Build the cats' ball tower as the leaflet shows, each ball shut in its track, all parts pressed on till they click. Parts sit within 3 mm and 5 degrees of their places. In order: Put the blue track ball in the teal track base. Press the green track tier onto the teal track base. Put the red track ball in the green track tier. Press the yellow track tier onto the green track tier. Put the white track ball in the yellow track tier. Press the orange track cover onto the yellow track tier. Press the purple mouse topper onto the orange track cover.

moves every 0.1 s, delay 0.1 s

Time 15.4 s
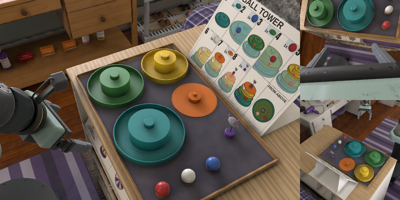C548 R459636352531585543566513426110e370559376

hold
R501500500
R506501501501501499500
R515503503503503497500
R525506504505504495500
R534508504507506494500e522505494
R543511504508509493500e529507495
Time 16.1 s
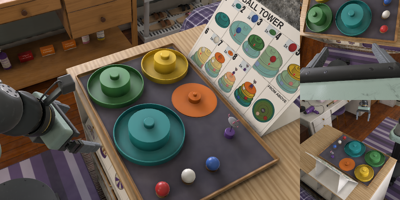C548 R466638354536582545564514425110e374560374

R550514505508511493500e533510496
R554518503508513493500e537513499
R558521502506515492500e540515504
R560525501505517492500e543518509
R559529499503518494500e544521515
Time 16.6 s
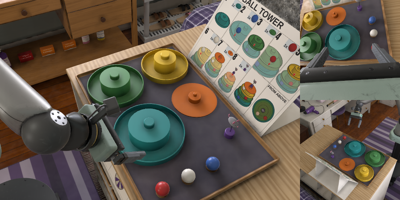C548 R494646356556569546549518415110e393566373

R556531498501519495500e543524522
R552531499499519494500e541525528
R548530500497519494500e537527533
R543527500495518495500e532528537
R536522502494517495500e527528539
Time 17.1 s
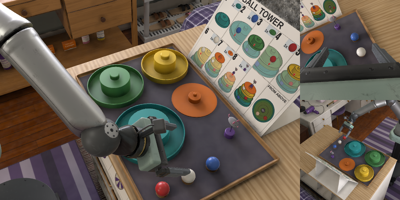C548 R526665355576561521516515402110e420583389

R530517504494515495500e521526540
R525513506493513495500e516525538
R521508507494511495500e511523535
R516505508495509496500e508521531
R512502508496506496500e505516525
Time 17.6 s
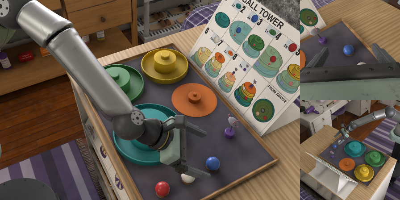C548 R540672358583556497494504400110e428594405

R507501506497504497500e502511517
R504500503e501507510
R502500501499501499500e500503505
Re500500501
hold
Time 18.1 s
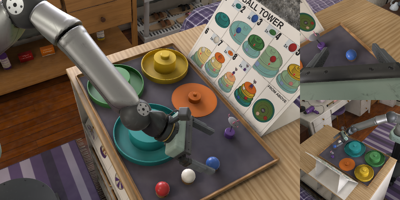C548 R544673360584552489487500401110e429599413

hold
R503510500500500500460
R506520499500500500460
R508525499500500500460
R508525499500500500500
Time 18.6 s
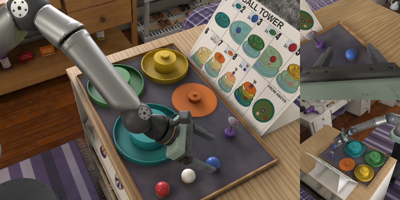C548 R545679360585552489487500401061e433605414

R506522499
R505516499
R502508500
hold
hold
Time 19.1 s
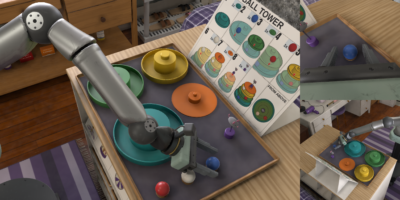C548 R548687360584552489487500401062e436611414

R500500500500500500460
R500500500500500500460
R500500500500500500460
R500500500500500500463e500502503
R500498500
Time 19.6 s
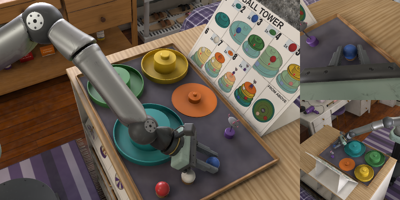C548 R548687360585552489487500401036e436611414

R499488501500498500500
R497476501500496501500
R487468504500494501500
R475467508500491502500
R463477511500489502500e476467499
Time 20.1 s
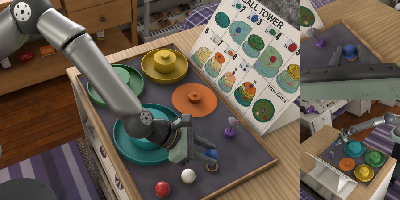C548 R544676361585553495494499400036e432603412

R455489511501488502500e476472502
R452494513501488502500
R451495512500488502500
R451497513500488502500
R451499513500488502500
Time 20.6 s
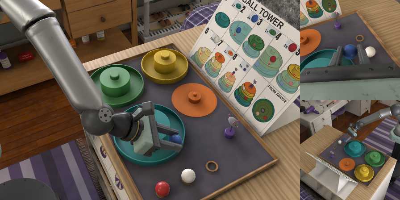C548 R516670369581556515518500402036e416584411

R451500512499488502500e478480495
R451502513499488502500e480483495
R455506512500488502500e485487493
R462510510500489502500
R474513506500491502500
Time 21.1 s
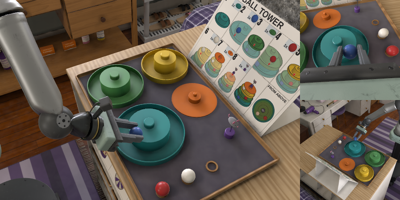C548 R493671375575558530537500407036e407576408

R485514504500494501500
R493510502500497501500
hold
hold
hold
R501501500
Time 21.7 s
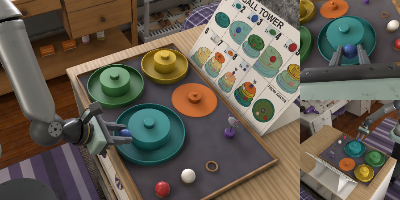C548 R487676376572560536544500410036e408576407

R502502499
R502508499
R501514500
R500517500
R499518500
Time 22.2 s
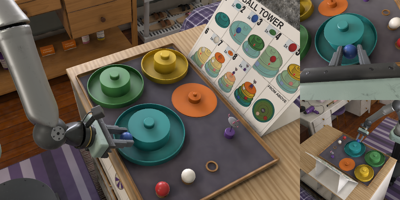C548 R487680376572560536544500410036e411579407

R500516500
R500512500
R500506500
hold
hold
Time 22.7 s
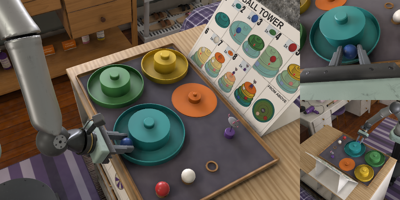C548 R487687376572559536544500410036e417583407

R500501500499500500518
hold
hold
hold
R499494499500499500500e497497501
R496483499e488489499
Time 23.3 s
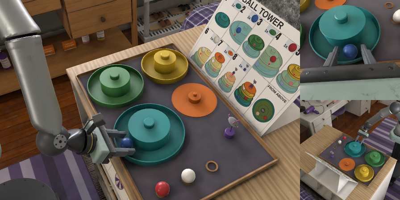C548 R487687376572560535544500410054e417583408

R492473506500497500500e475480498
R488468517500495500500e464474498
R487472529500494500500e461475501
R489483540501494500500
R491491546501494500500
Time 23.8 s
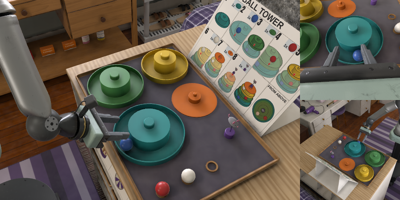C548 R482672385569559541551500414054e399571408

R491494548500494500500
R490494548500494500500
R490495548500494500500e478492505
R491494547500494500500e480494505
R491494547500493500500
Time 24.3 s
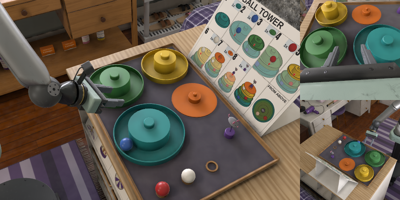C548 R477669409565559548560500420054e388566410

R491494545501494500500
R492495541501495500500
R493496534500495500500
R496497525500496499500
R497498516
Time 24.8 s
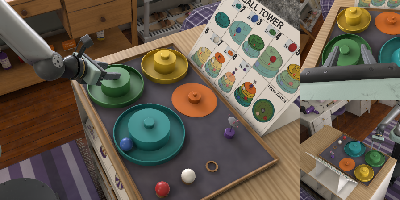C548 R472666434559559556569500427054e379564411

hold
R500500501
hold
R500500500
R500504500500500500540
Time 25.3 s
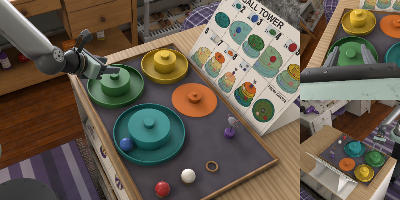C548 R472666437558559556569500428054e378564411

R502511501500500500540
R503517503500500500539
R503520503
R504523503e518517525
R504526504e520520527
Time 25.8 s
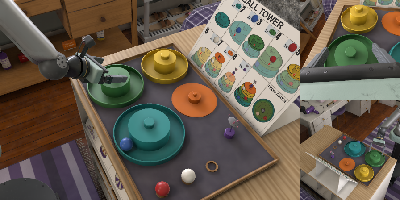C548 R473674438558559556569500428110e386570421

R504525504e519519524
R503522503e517518519
R502516502e512513513
R501507501
hold
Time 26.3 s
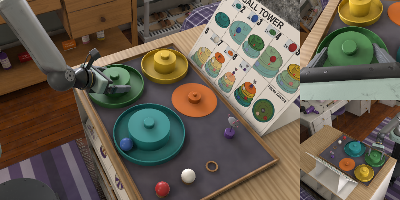C548 R475685439558558556569500428110e393577430

hold
R500500500500500501460
R500500500500500501460
R500500500500500500460
R500500500500500500490
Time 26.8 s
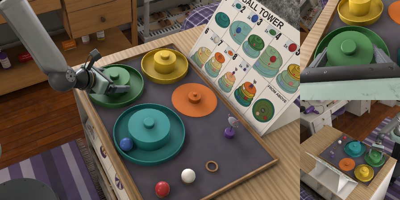C548 R475686439558559556569500428101e393577430

R500498500500500500490
R500486499500502500490
R502472497500504500500
R507460488500508500500
R514457478500512500500
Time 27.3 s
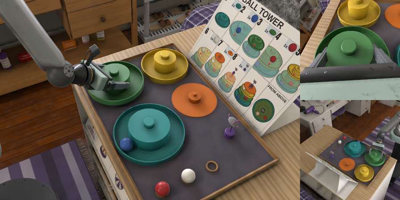C548 R475677438560559553566500425101e385570422

R521468465500515500500
R527482456500517499500
R530491451500519499500e507503501
R529495450500519500500e512506507
R529497450500519500500
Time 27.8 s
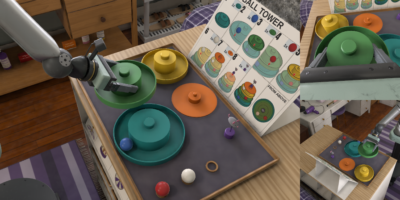C548 R489665416574559532539500408101e384567415

R528498450500518500500
R525500454499517500500
R523503459499516500500
R517506470500513499500
R510508481500509499500
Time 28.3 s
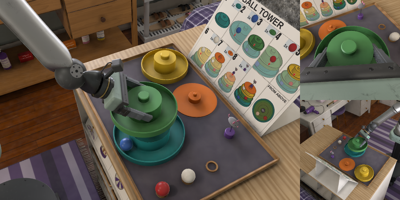C548 R502665393580559508510500401101e393571417

R504505492
R501501498500501500500
hold
hold
hold
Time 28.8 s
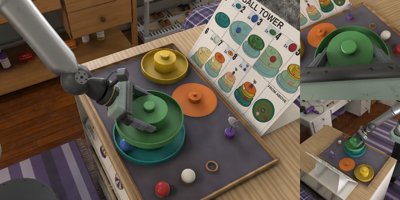C548 R505667388581559502502500400101e397574420

R500500500
R500503500
R500508500
R500512501
R500512501
R500513500
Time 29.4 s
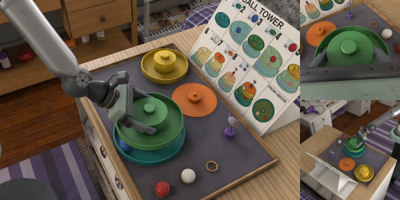C548 R505671388581559502502500400101e400577423

R500514500
R500513500
R500513500
R500510501
R500504500
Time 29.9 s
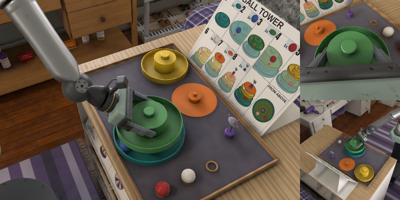C548 R505673388582557502502500400101e402579425

R500501500
hold
hold
R500501500500500501510
hold
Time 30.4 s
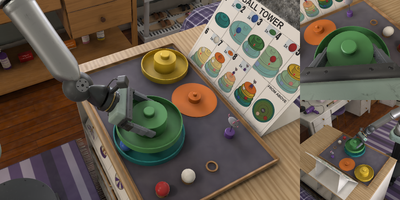C548 R505673388581558502502500400103e401579424

R500498500
R500486500
R500473499500498500500
R501461492500496500500
R502457483500494500500e479476460
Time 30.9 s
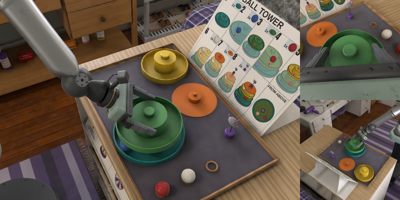C548 R505665387581559503504500400110e395571415

R503470469500492499500
R504489458500489499500
R504508454500489500500
R503519454500489500500
R504525456501490499500
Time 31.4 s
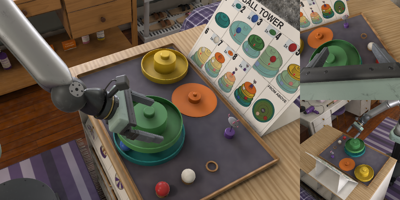C548 R506656370580558516519500402110e399570403

R504526455501490499500
R503524459500491499500
R502522464500492499500e534527475
R502518471500494499500
R502513479500496499500
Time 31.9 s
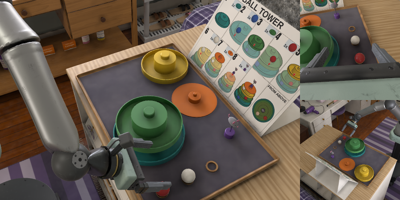C548 R508669347576557531537500407110e421584390

R501506489
R500502497500499500500
hold
hold
R503509501500501500460
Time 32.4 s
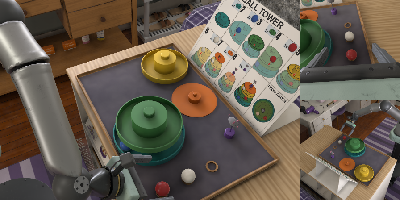C548 R509673341575556534542500409110e426589385

R505520502500501500460
R507526502500500500460
R507526502500500500488
R506522502
R504517502e509513501
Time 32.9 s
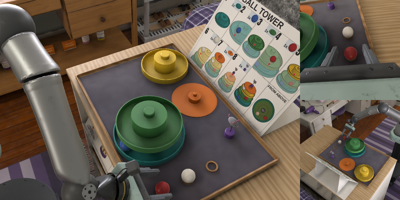C548 R512684342575556534541500409062e432596383

R502509501
hold
hold
hold
R500500500500500500460
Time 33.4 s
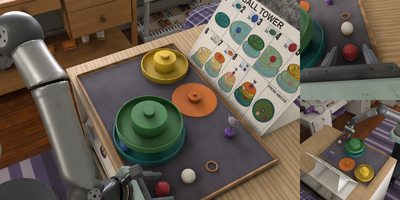C548 R513688342576556534541500409062e433598384

R500500500500500500460
R500500500500500500460
R500500500500500500463
R500498500500499500500
R499487501500497500500
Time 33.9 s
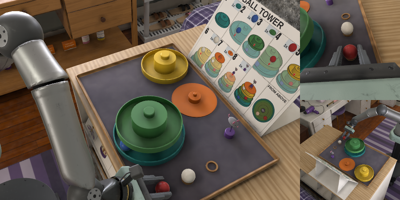C548 R513687342575556534541500409036e433598384

R498475503500493500500
R496470510500488500500
R495472515500484501500
R494477519500483501500
R493483521500482500500e499498500
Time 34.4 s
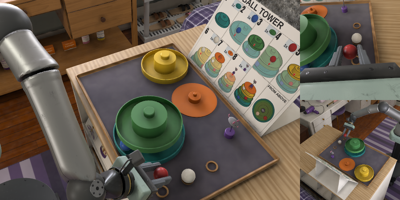C548 R510673349565557550561500421036e429592382

R493488522500482500500e501501500
R492491522500482500500e501502499
R492491521500482500500
R492492522500482500500
R492493521500482500500
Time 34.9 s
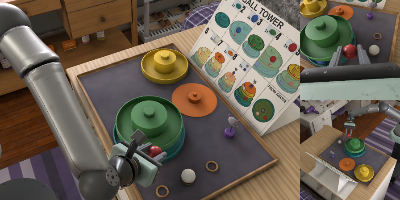C548 R506668361544557569585500447036e429592382

R492493521500483501500
R492493519500484501500
R493494518500485500500
R494495513500488500500
R496497509500492500500
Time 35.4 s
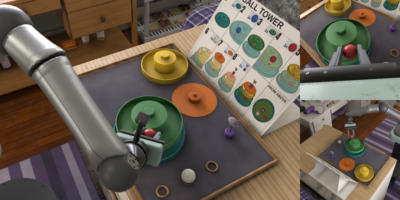C548 R502664370524558578596500471036e430593382

R498498505500496500500
hold
hold
hold
R501507500e504505502
R501515500e507508502
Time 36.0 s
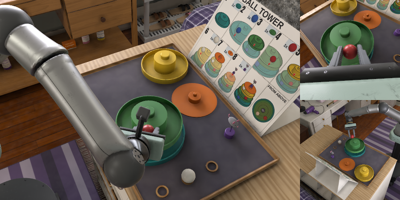C548 R501664372519558579597500477036e430594383

R500519500e507509500
R500518499
R500515499
R500511500
R500506500
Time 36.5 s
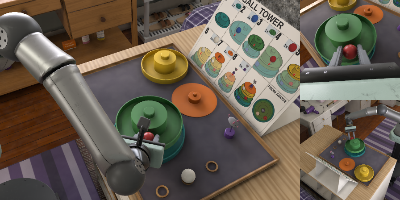C548 R502673372519558579597500476036e433598383

hold
R500500500
hold
R500500500500500500514
hold
hold
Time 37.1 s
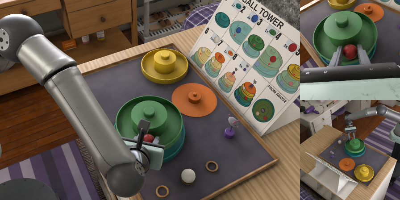C548 R502674372519558579597500476044e434599383

hold
R500498501
R500487501500501500500
R501473503500504500500
R503464514500507500500
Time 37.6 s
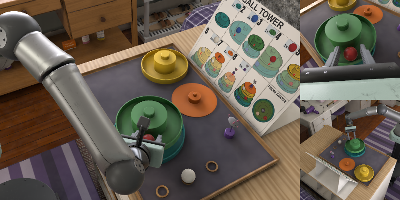C548 R502670372520558579597500475050e433597383

R505464527500510500500e477472523
R506477539500511500500e476476530
R507492548501511500500e478481530
R507501551501511500500e479485529
R507504551500510499500e480487529
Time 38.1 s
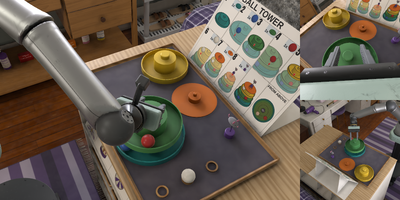C548 R505658395537557573589501455050e419583399

R507506551500510499500
R508506552500511500500
R507506551500511500500
R507506552500510500500
R507506551500510500500e485499526
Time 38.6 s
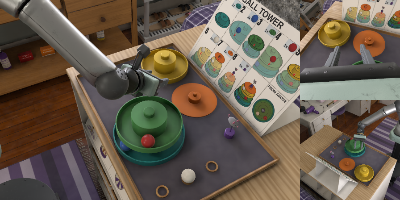C548 R509662423551557565579500438050e409578412

R507506551500511499500
R506507551500511499500
R506506550500510500500
R507506547500510500500
R506505542500509499500
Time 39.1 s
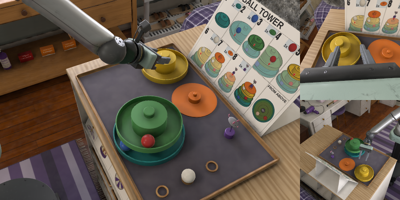C548 R513665449562557555566500425050e403579423

R505503533500507499500e493508520
R503502524500505500500e495507516
R502501513
hold
R500500500
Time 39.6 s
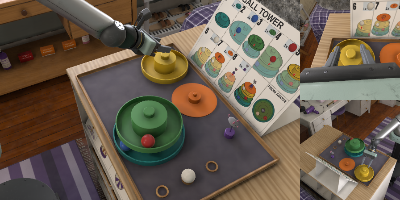C548 R515666462567556548559500419050e400583432

hold
R500501500500500500540
R501508501500500500540
R503515502500500500540
R504519502500500500524
R504521502
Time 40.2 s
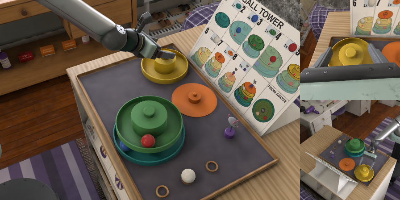C548 R515671463567556548559500419102e402585434

R504525503
R504527504
R504524503
R503519502
R502511501
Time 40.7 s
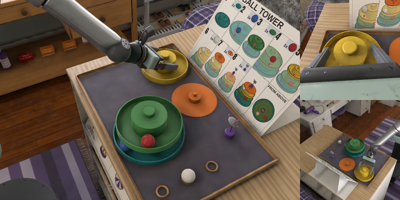C548 R518685465567556548559500419103e408595440

hold
hold
hold
R500500500500500500460
R500500500500500500460
R500500500500500500460
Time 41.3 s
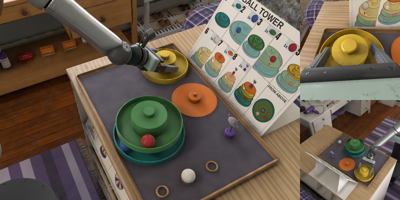C548 R518686465567556548559500419089e408596440

R500500500500500500490
R500498500500500500490
R500487500500501500490
R500474499e490485494
R499462495500502500500
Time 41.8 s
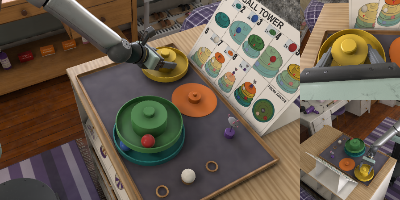C548 R518680464567556548558500418079e406592439

R499455491500503500500
R497454482500504500500
R496459474500504500500
R494468465500505500500
R493478457500506500500
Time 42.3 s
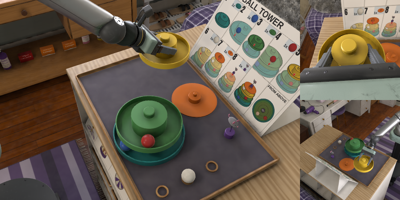C548 R516658452571556542551500414079e397577425

R492488453500507500500e488486484
R491493450500507500500
R491495451500506500500
R491496450500506500500
R491497450500507500500
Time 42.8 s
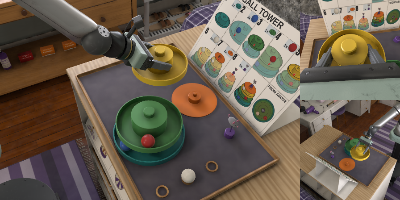C548 R512653428575556534541500409079e393571418

R491497450500507500500
R491498450500507500500
R491499450500507500500
R492499454500506500500e499497491
R493501459500506500500
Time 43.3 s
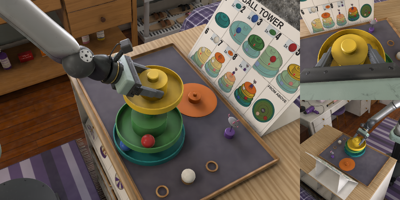C548 R506652398580556523528500404079e390567408

R494505470500505500500
R496507479500503500500
R498505491500502500500
hold
hold
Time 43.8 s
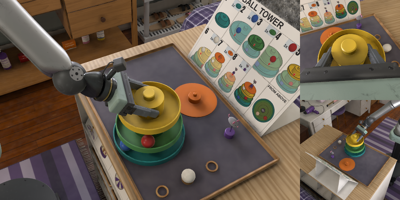C548 R504655388581556519522500403079e391567407

hold
R501505500
R501511500
R500513500
R499512500
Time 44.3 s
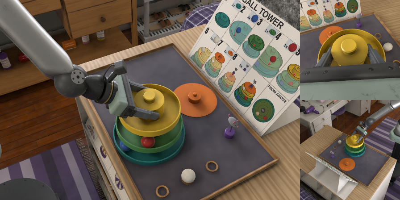C548 R505658388581556519522500403079e394569409

R500514500
R500514500
R499514500
R500512500
R500507500
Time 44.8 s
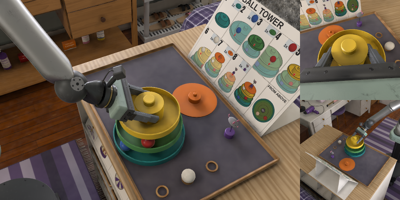C548 R505661388582554519523500403079e397570410

R500502499499500502500
R500501499
hold
hold
R500501499499500502517
hold
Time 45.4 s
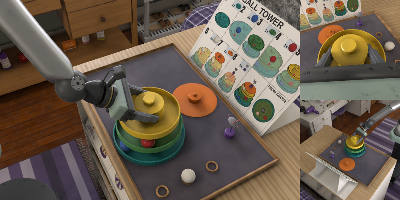C548 R505661388581555519523500403079e396570410

hold
R500500500500500500500
R500494501500500500500
R500483500500500501500
R503471498500499503500
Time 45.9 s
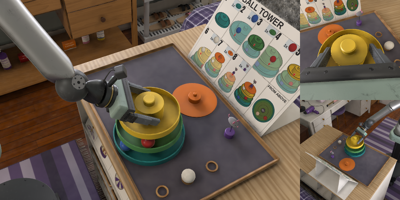C548 R505660388581556519523500403096e395569409

R509463493499498504500e485490484
R519471485498498504500
R529491478499498504500
R533508470499498504500
R531515466499498503500
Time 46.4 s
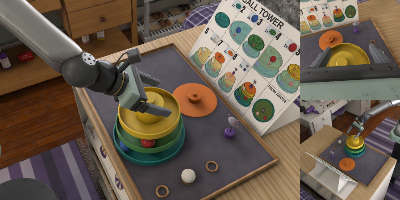C548 R513646382576561520525500403096e395568404

R524516463500498500500
R517516459501498498500
R511517458501498497500
R507522460501498496500e528521480
R505528469501498495500
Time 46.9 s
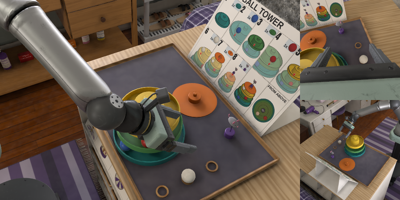C548 R525655361575562523529500404096e416580397

R503532479502498494500
R501531488502499495500
R500525495501500497500
R500516499
hold
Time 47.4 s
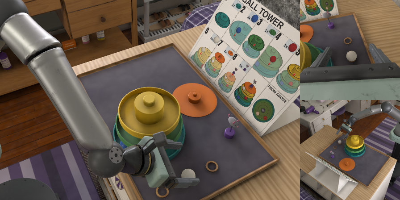C548 R526671350579555527532500405096e427590389

hold
hold
hold
R503510501500500500466
R505520502
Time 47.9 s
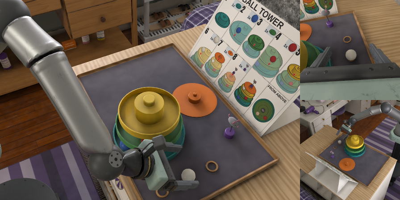C548 R526673350579555527532500405096e428591389

R507527503e514518501
R507526502e514519501
R506523502e511515500
R504516501e508511499
R502508501
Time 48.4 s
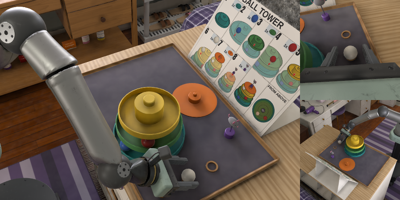C548 R530685351579555527532500405062e434599389

hold
hold
R500500500500500500460
R500501500500500500460
R500500500500500500460
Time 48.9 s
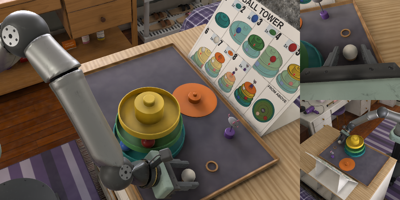C548 R530688352579555527532500405036e435601389

R500500500500500500490
R500498500500500500490
R500488500500500499490
R499475500
R496463501501501498500
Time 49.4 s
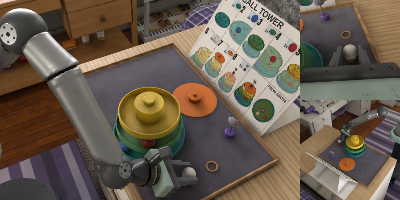C548 R530684351580554527532500405036e434599389

R493456503501502498500e479473507
R486454505501502498500e473470510
R478459508501502497500
R469468511500503498500
R463475516500503499500
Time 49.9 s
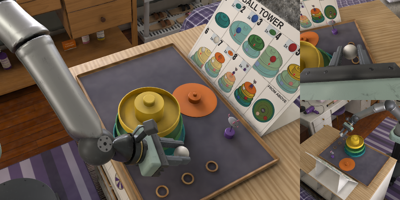C548 R522661354583550524528500404036e421584392

R462480519500503500500
R462482522500504501500
R465482527500504503500
R468482531499504504500
R472484534499503504500
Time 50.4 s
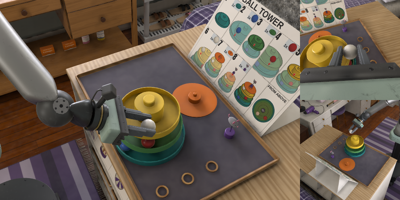C548 R500649369584552517520500402036e388564394

R475487537499503505500
R479496535499504505500
R482505530499504505500
R489513519500503504500
R495516509500501502500
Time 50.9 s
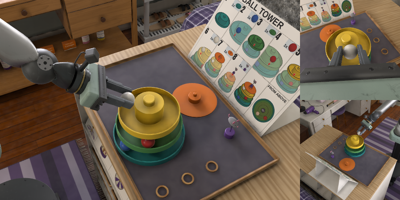C548 R489648385580559511513500401036e371559390

R499512503
hold
hold
hold
R500507500
R500514500
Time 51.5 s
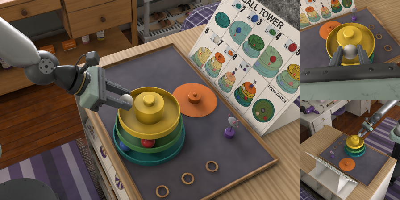C548 R489651386580559511513500401036e373559391

R501518500
R500519500e517506518
R500516500
R500512500
hold
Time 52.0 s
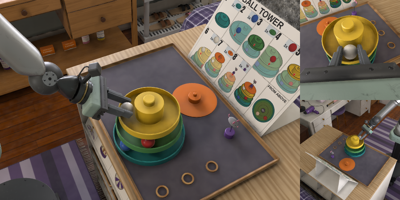C548 R489661386580559511513500401036e382562400

R500502500
hold
hold
R500500500500500500529
hold
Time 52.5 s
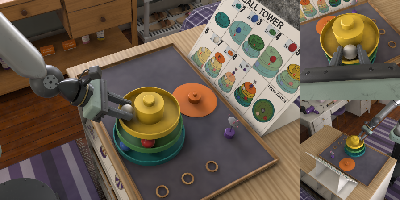C548 R489662386580559511513500401036e382562400

hold
hold
R500498500
R500486501
R501473502
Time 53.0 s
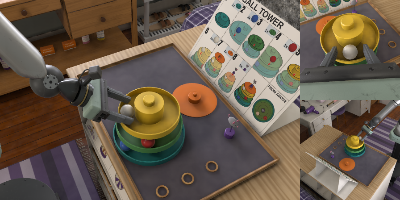C548 R489661386580559511513500401065e380561398

R506462505500501500500
R514458511500502500500
R525468520500503499500
R535485527500504499500
R540502531500505499500
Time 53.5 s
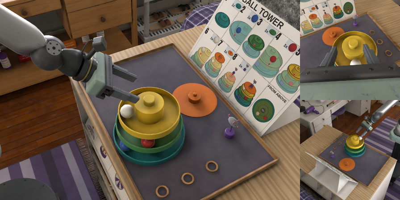C548 R495643391581559509511500401065e373559392

R540511531500506499500
R539515532500506499500
R539517530500508498500
R538519529500510498500
R537522529500511499500
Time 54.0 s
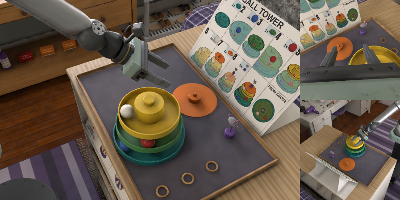C548 R519650410582557497496500400065e395572418

R535527526500512499500
R532531524500513498500
R526534520500512498500
R519535514500510499500
R511530508499507499500
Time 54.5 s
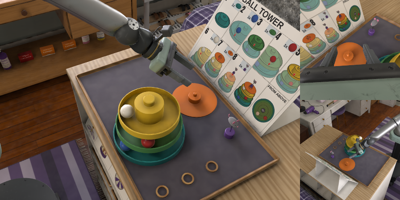C548 R536666422580556479474500403065e410594437

R505523504499504499500
R501512501500502500500
hold
R500500499
hold
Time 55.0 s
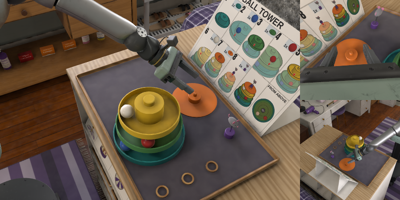C548 R538675424579556474469500405065e412600441

hold
hold
R502510499
R505520498
R507525497
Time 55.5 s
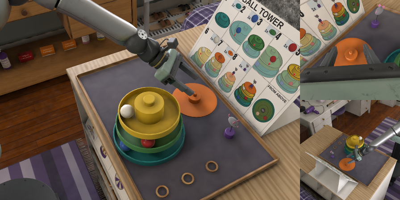C548 R539678424579556474469500405065e413601441

R507525496
R506522498
R505516499
R502508499
hold
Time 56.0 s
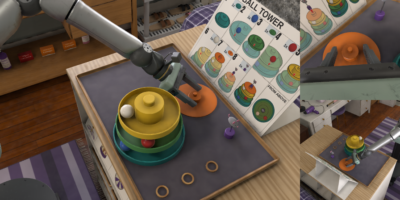C548 R542689422579556474469500405065e417611444

hold
hold
R500500500500500500460
R500500500500500500460
R500500500500500500460
R500500500500500500490
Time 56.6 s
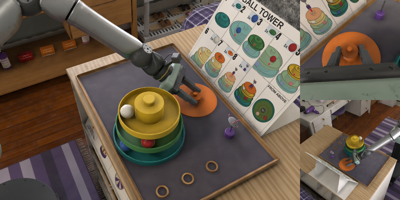C548 R542689422579556474469500405040e417612445

R500498500500500500490
R500487500500500500490
R500474499
R499461499500499500500
R497453497500498500500
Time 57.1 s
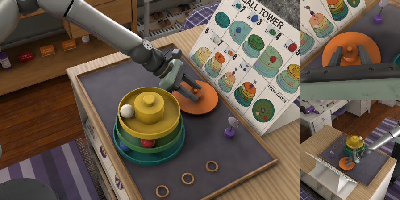C548 R542683422579556474469500405040e417607442

R494450494500497500500
R491451492501497500500
R487454488500496500500
R482458483500495500500
R476464477500494500500
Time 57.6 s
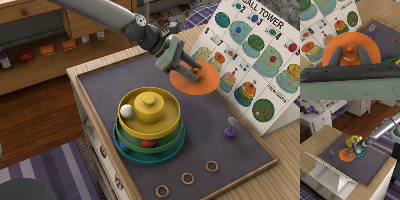C548 R538657418580555478474500403040e409586427

R471472474500494500500
R468480471500493500500
R466485469500493500500
R465489467500492501500
R464493468500492501500
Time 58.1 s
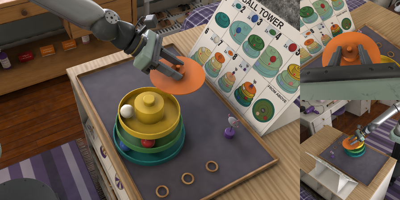C548 R519642402583555490488500401040e389567409

R467499468500493500500
R471506475500493500500
R481512483500494500500e493496491
R490514490e501500499
R496509496500499500500e503501503
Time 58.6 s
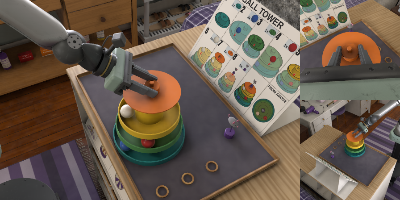C548 R505644388583555501501500400040e381563403

Re501500502
R500500499
hold
R500500500
hold
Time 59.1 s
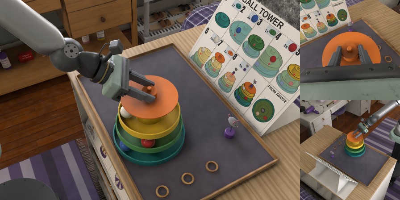C548 R504645388583555501502500400040e382563404

R500503500
R500509500
R500513500
R500513501
R500513500
R500514500
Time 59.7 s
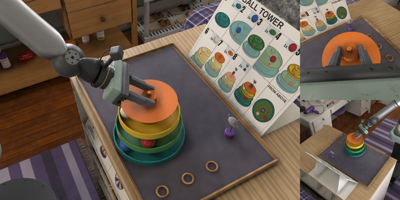C548 R504650388583555502502500400040e385565408

R500513500
R500514500
R500510500
R500504500
R500502500
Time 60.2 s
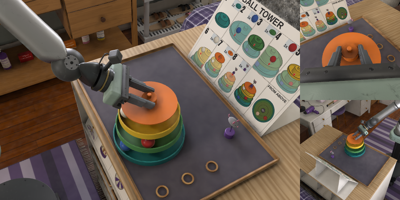C548 R504652388585553502502501400040e387566412

R500501500
hold
hold
R500501500499500501525
hold
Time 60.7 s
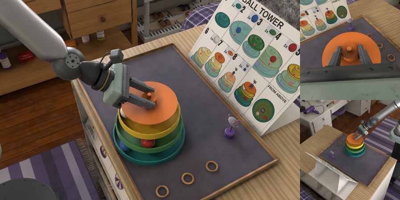C548 R504652388584554502502500400040e386566410

hold
hold
R501493500500502500500
R503480499500505500500
R514476499500509500500
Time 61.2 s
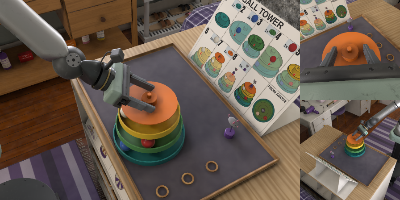C548 R505650388583555500500500400065e384564408

R533482500500514500500
R547492501500516500500
R551498501500515500500
R551502500500515500500
R552506501500515499500
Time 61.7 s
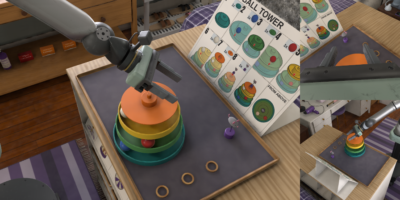C548 R526643388580555478474500403065e400572411

R551510502500515499500
R549515502500515500500
R545523501500514500500e548546505
R541530501499514499500e546551503
R533535501499512499500e540550499
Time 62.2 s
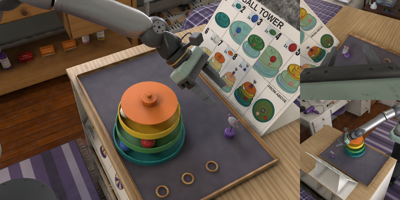C548 R550650388572556458450500413065e421590414

R523540501500509499500
R513536499500506499500
R506528500500503500500
R502517500
R501508500
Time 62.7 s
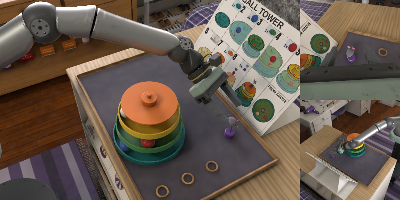C548 R561668388565555447437500423065e436611414

R500502500500500499500
hold
hold
R501508499
R503518498
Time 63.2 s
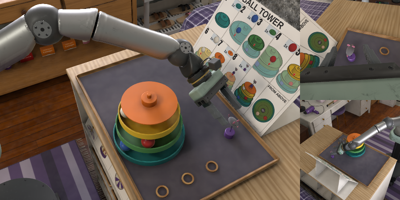C548 R561671388565555447436500423065e437612415

R505525497
R505527496
R504527496
R504524496
R504519497
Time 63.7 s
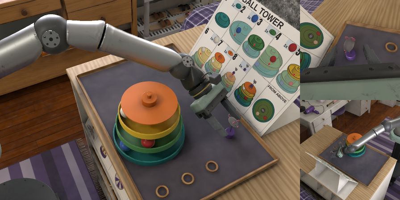C548 R564685387565555447436500423065e441623414

R503514498
R501507499
hold
hold
hold
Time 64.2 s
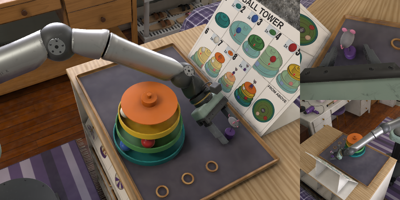C548 R565690386565555447437500423065e442625414

R500500501500500500460
R500500500500500500460
R500500500500500500460
R500500500500500500490
R500493500500500500490
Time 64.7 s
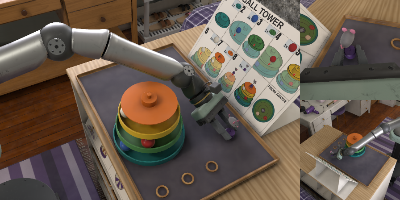C548 R565690386565555447437500423029e442625414

R499481500500500500490
R497467500
R495457500e490474499
R490452500e485468501
R482453500
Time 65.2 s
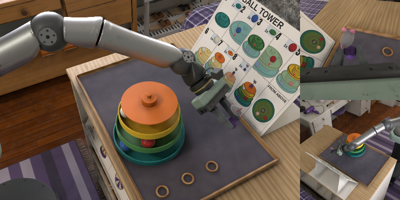C548 R562671386565555447437501423029e437613414

R474457500
R466464500
R460471500
R456477500
R453481500
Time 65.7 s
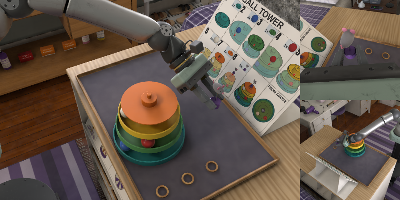C548 R542652386565554447437501422029e419589417

R452482500
R452483500e459470504
R452484500
R454486501
R457488500
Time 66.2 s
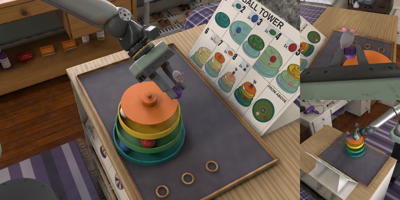C548 R516643386565554447437501422029e396572417

R464494500
R474500500
R485502500
R494502500
hold
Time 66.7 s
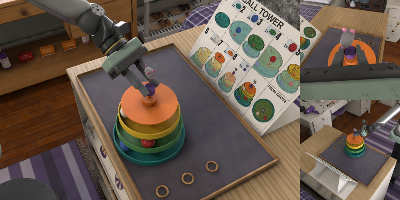C548 R503642386565555447437500423029e386567414

hold
hold
R501504500
R501509500
R501511500
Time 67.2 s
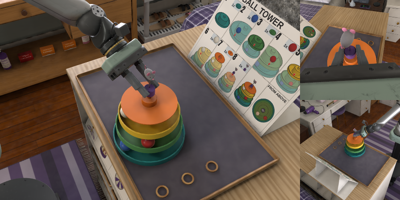C548 R504644386565555447437501423029e387568415

R500511500
R501513500
R501512500
R501512500500500501500
hold
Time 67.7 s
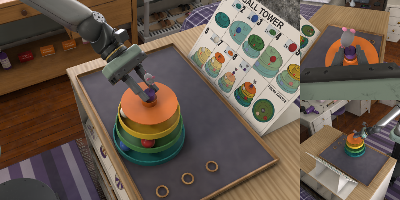C548 R504647386566553446436500423029e388569418

R501506500
R501502500
R501501499
hold
hold
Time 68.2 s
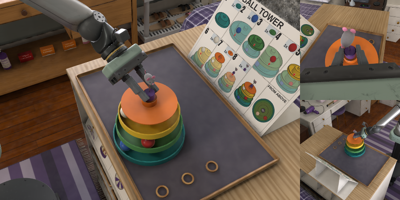C548 R504647386565554446436500423029e388569417

R501501500500500501531
hold
hold
hold
R496496503
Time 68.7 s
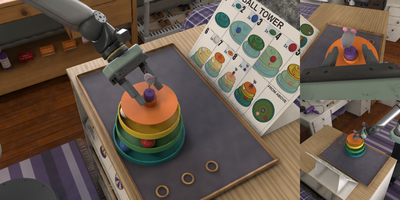C548 R504647386564555446436500423060e388569416

R489488509
R481480515
R475474521
R473473523
R474475521
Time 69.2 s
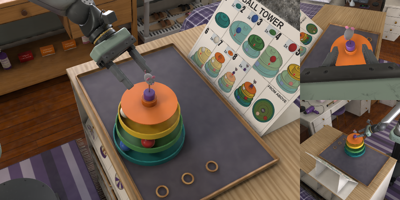C548 R493636395565555447437500423060e377563408

R478479517
R483484514
R490490509
hold
hold
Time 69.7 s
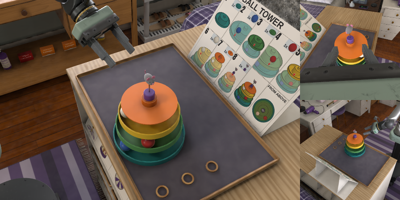C548 R485628401565555447436500423060e370560402

R500500500
hold
hold
hold
hold
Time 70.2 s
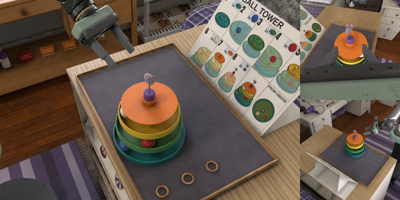C548 R485628401564555446436500423060e370560402

hold
hold
hold
hold
hold
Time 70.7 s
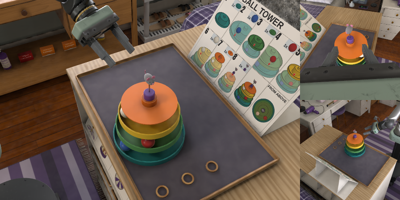C548 R485628401564555446436500423060e370560402

done
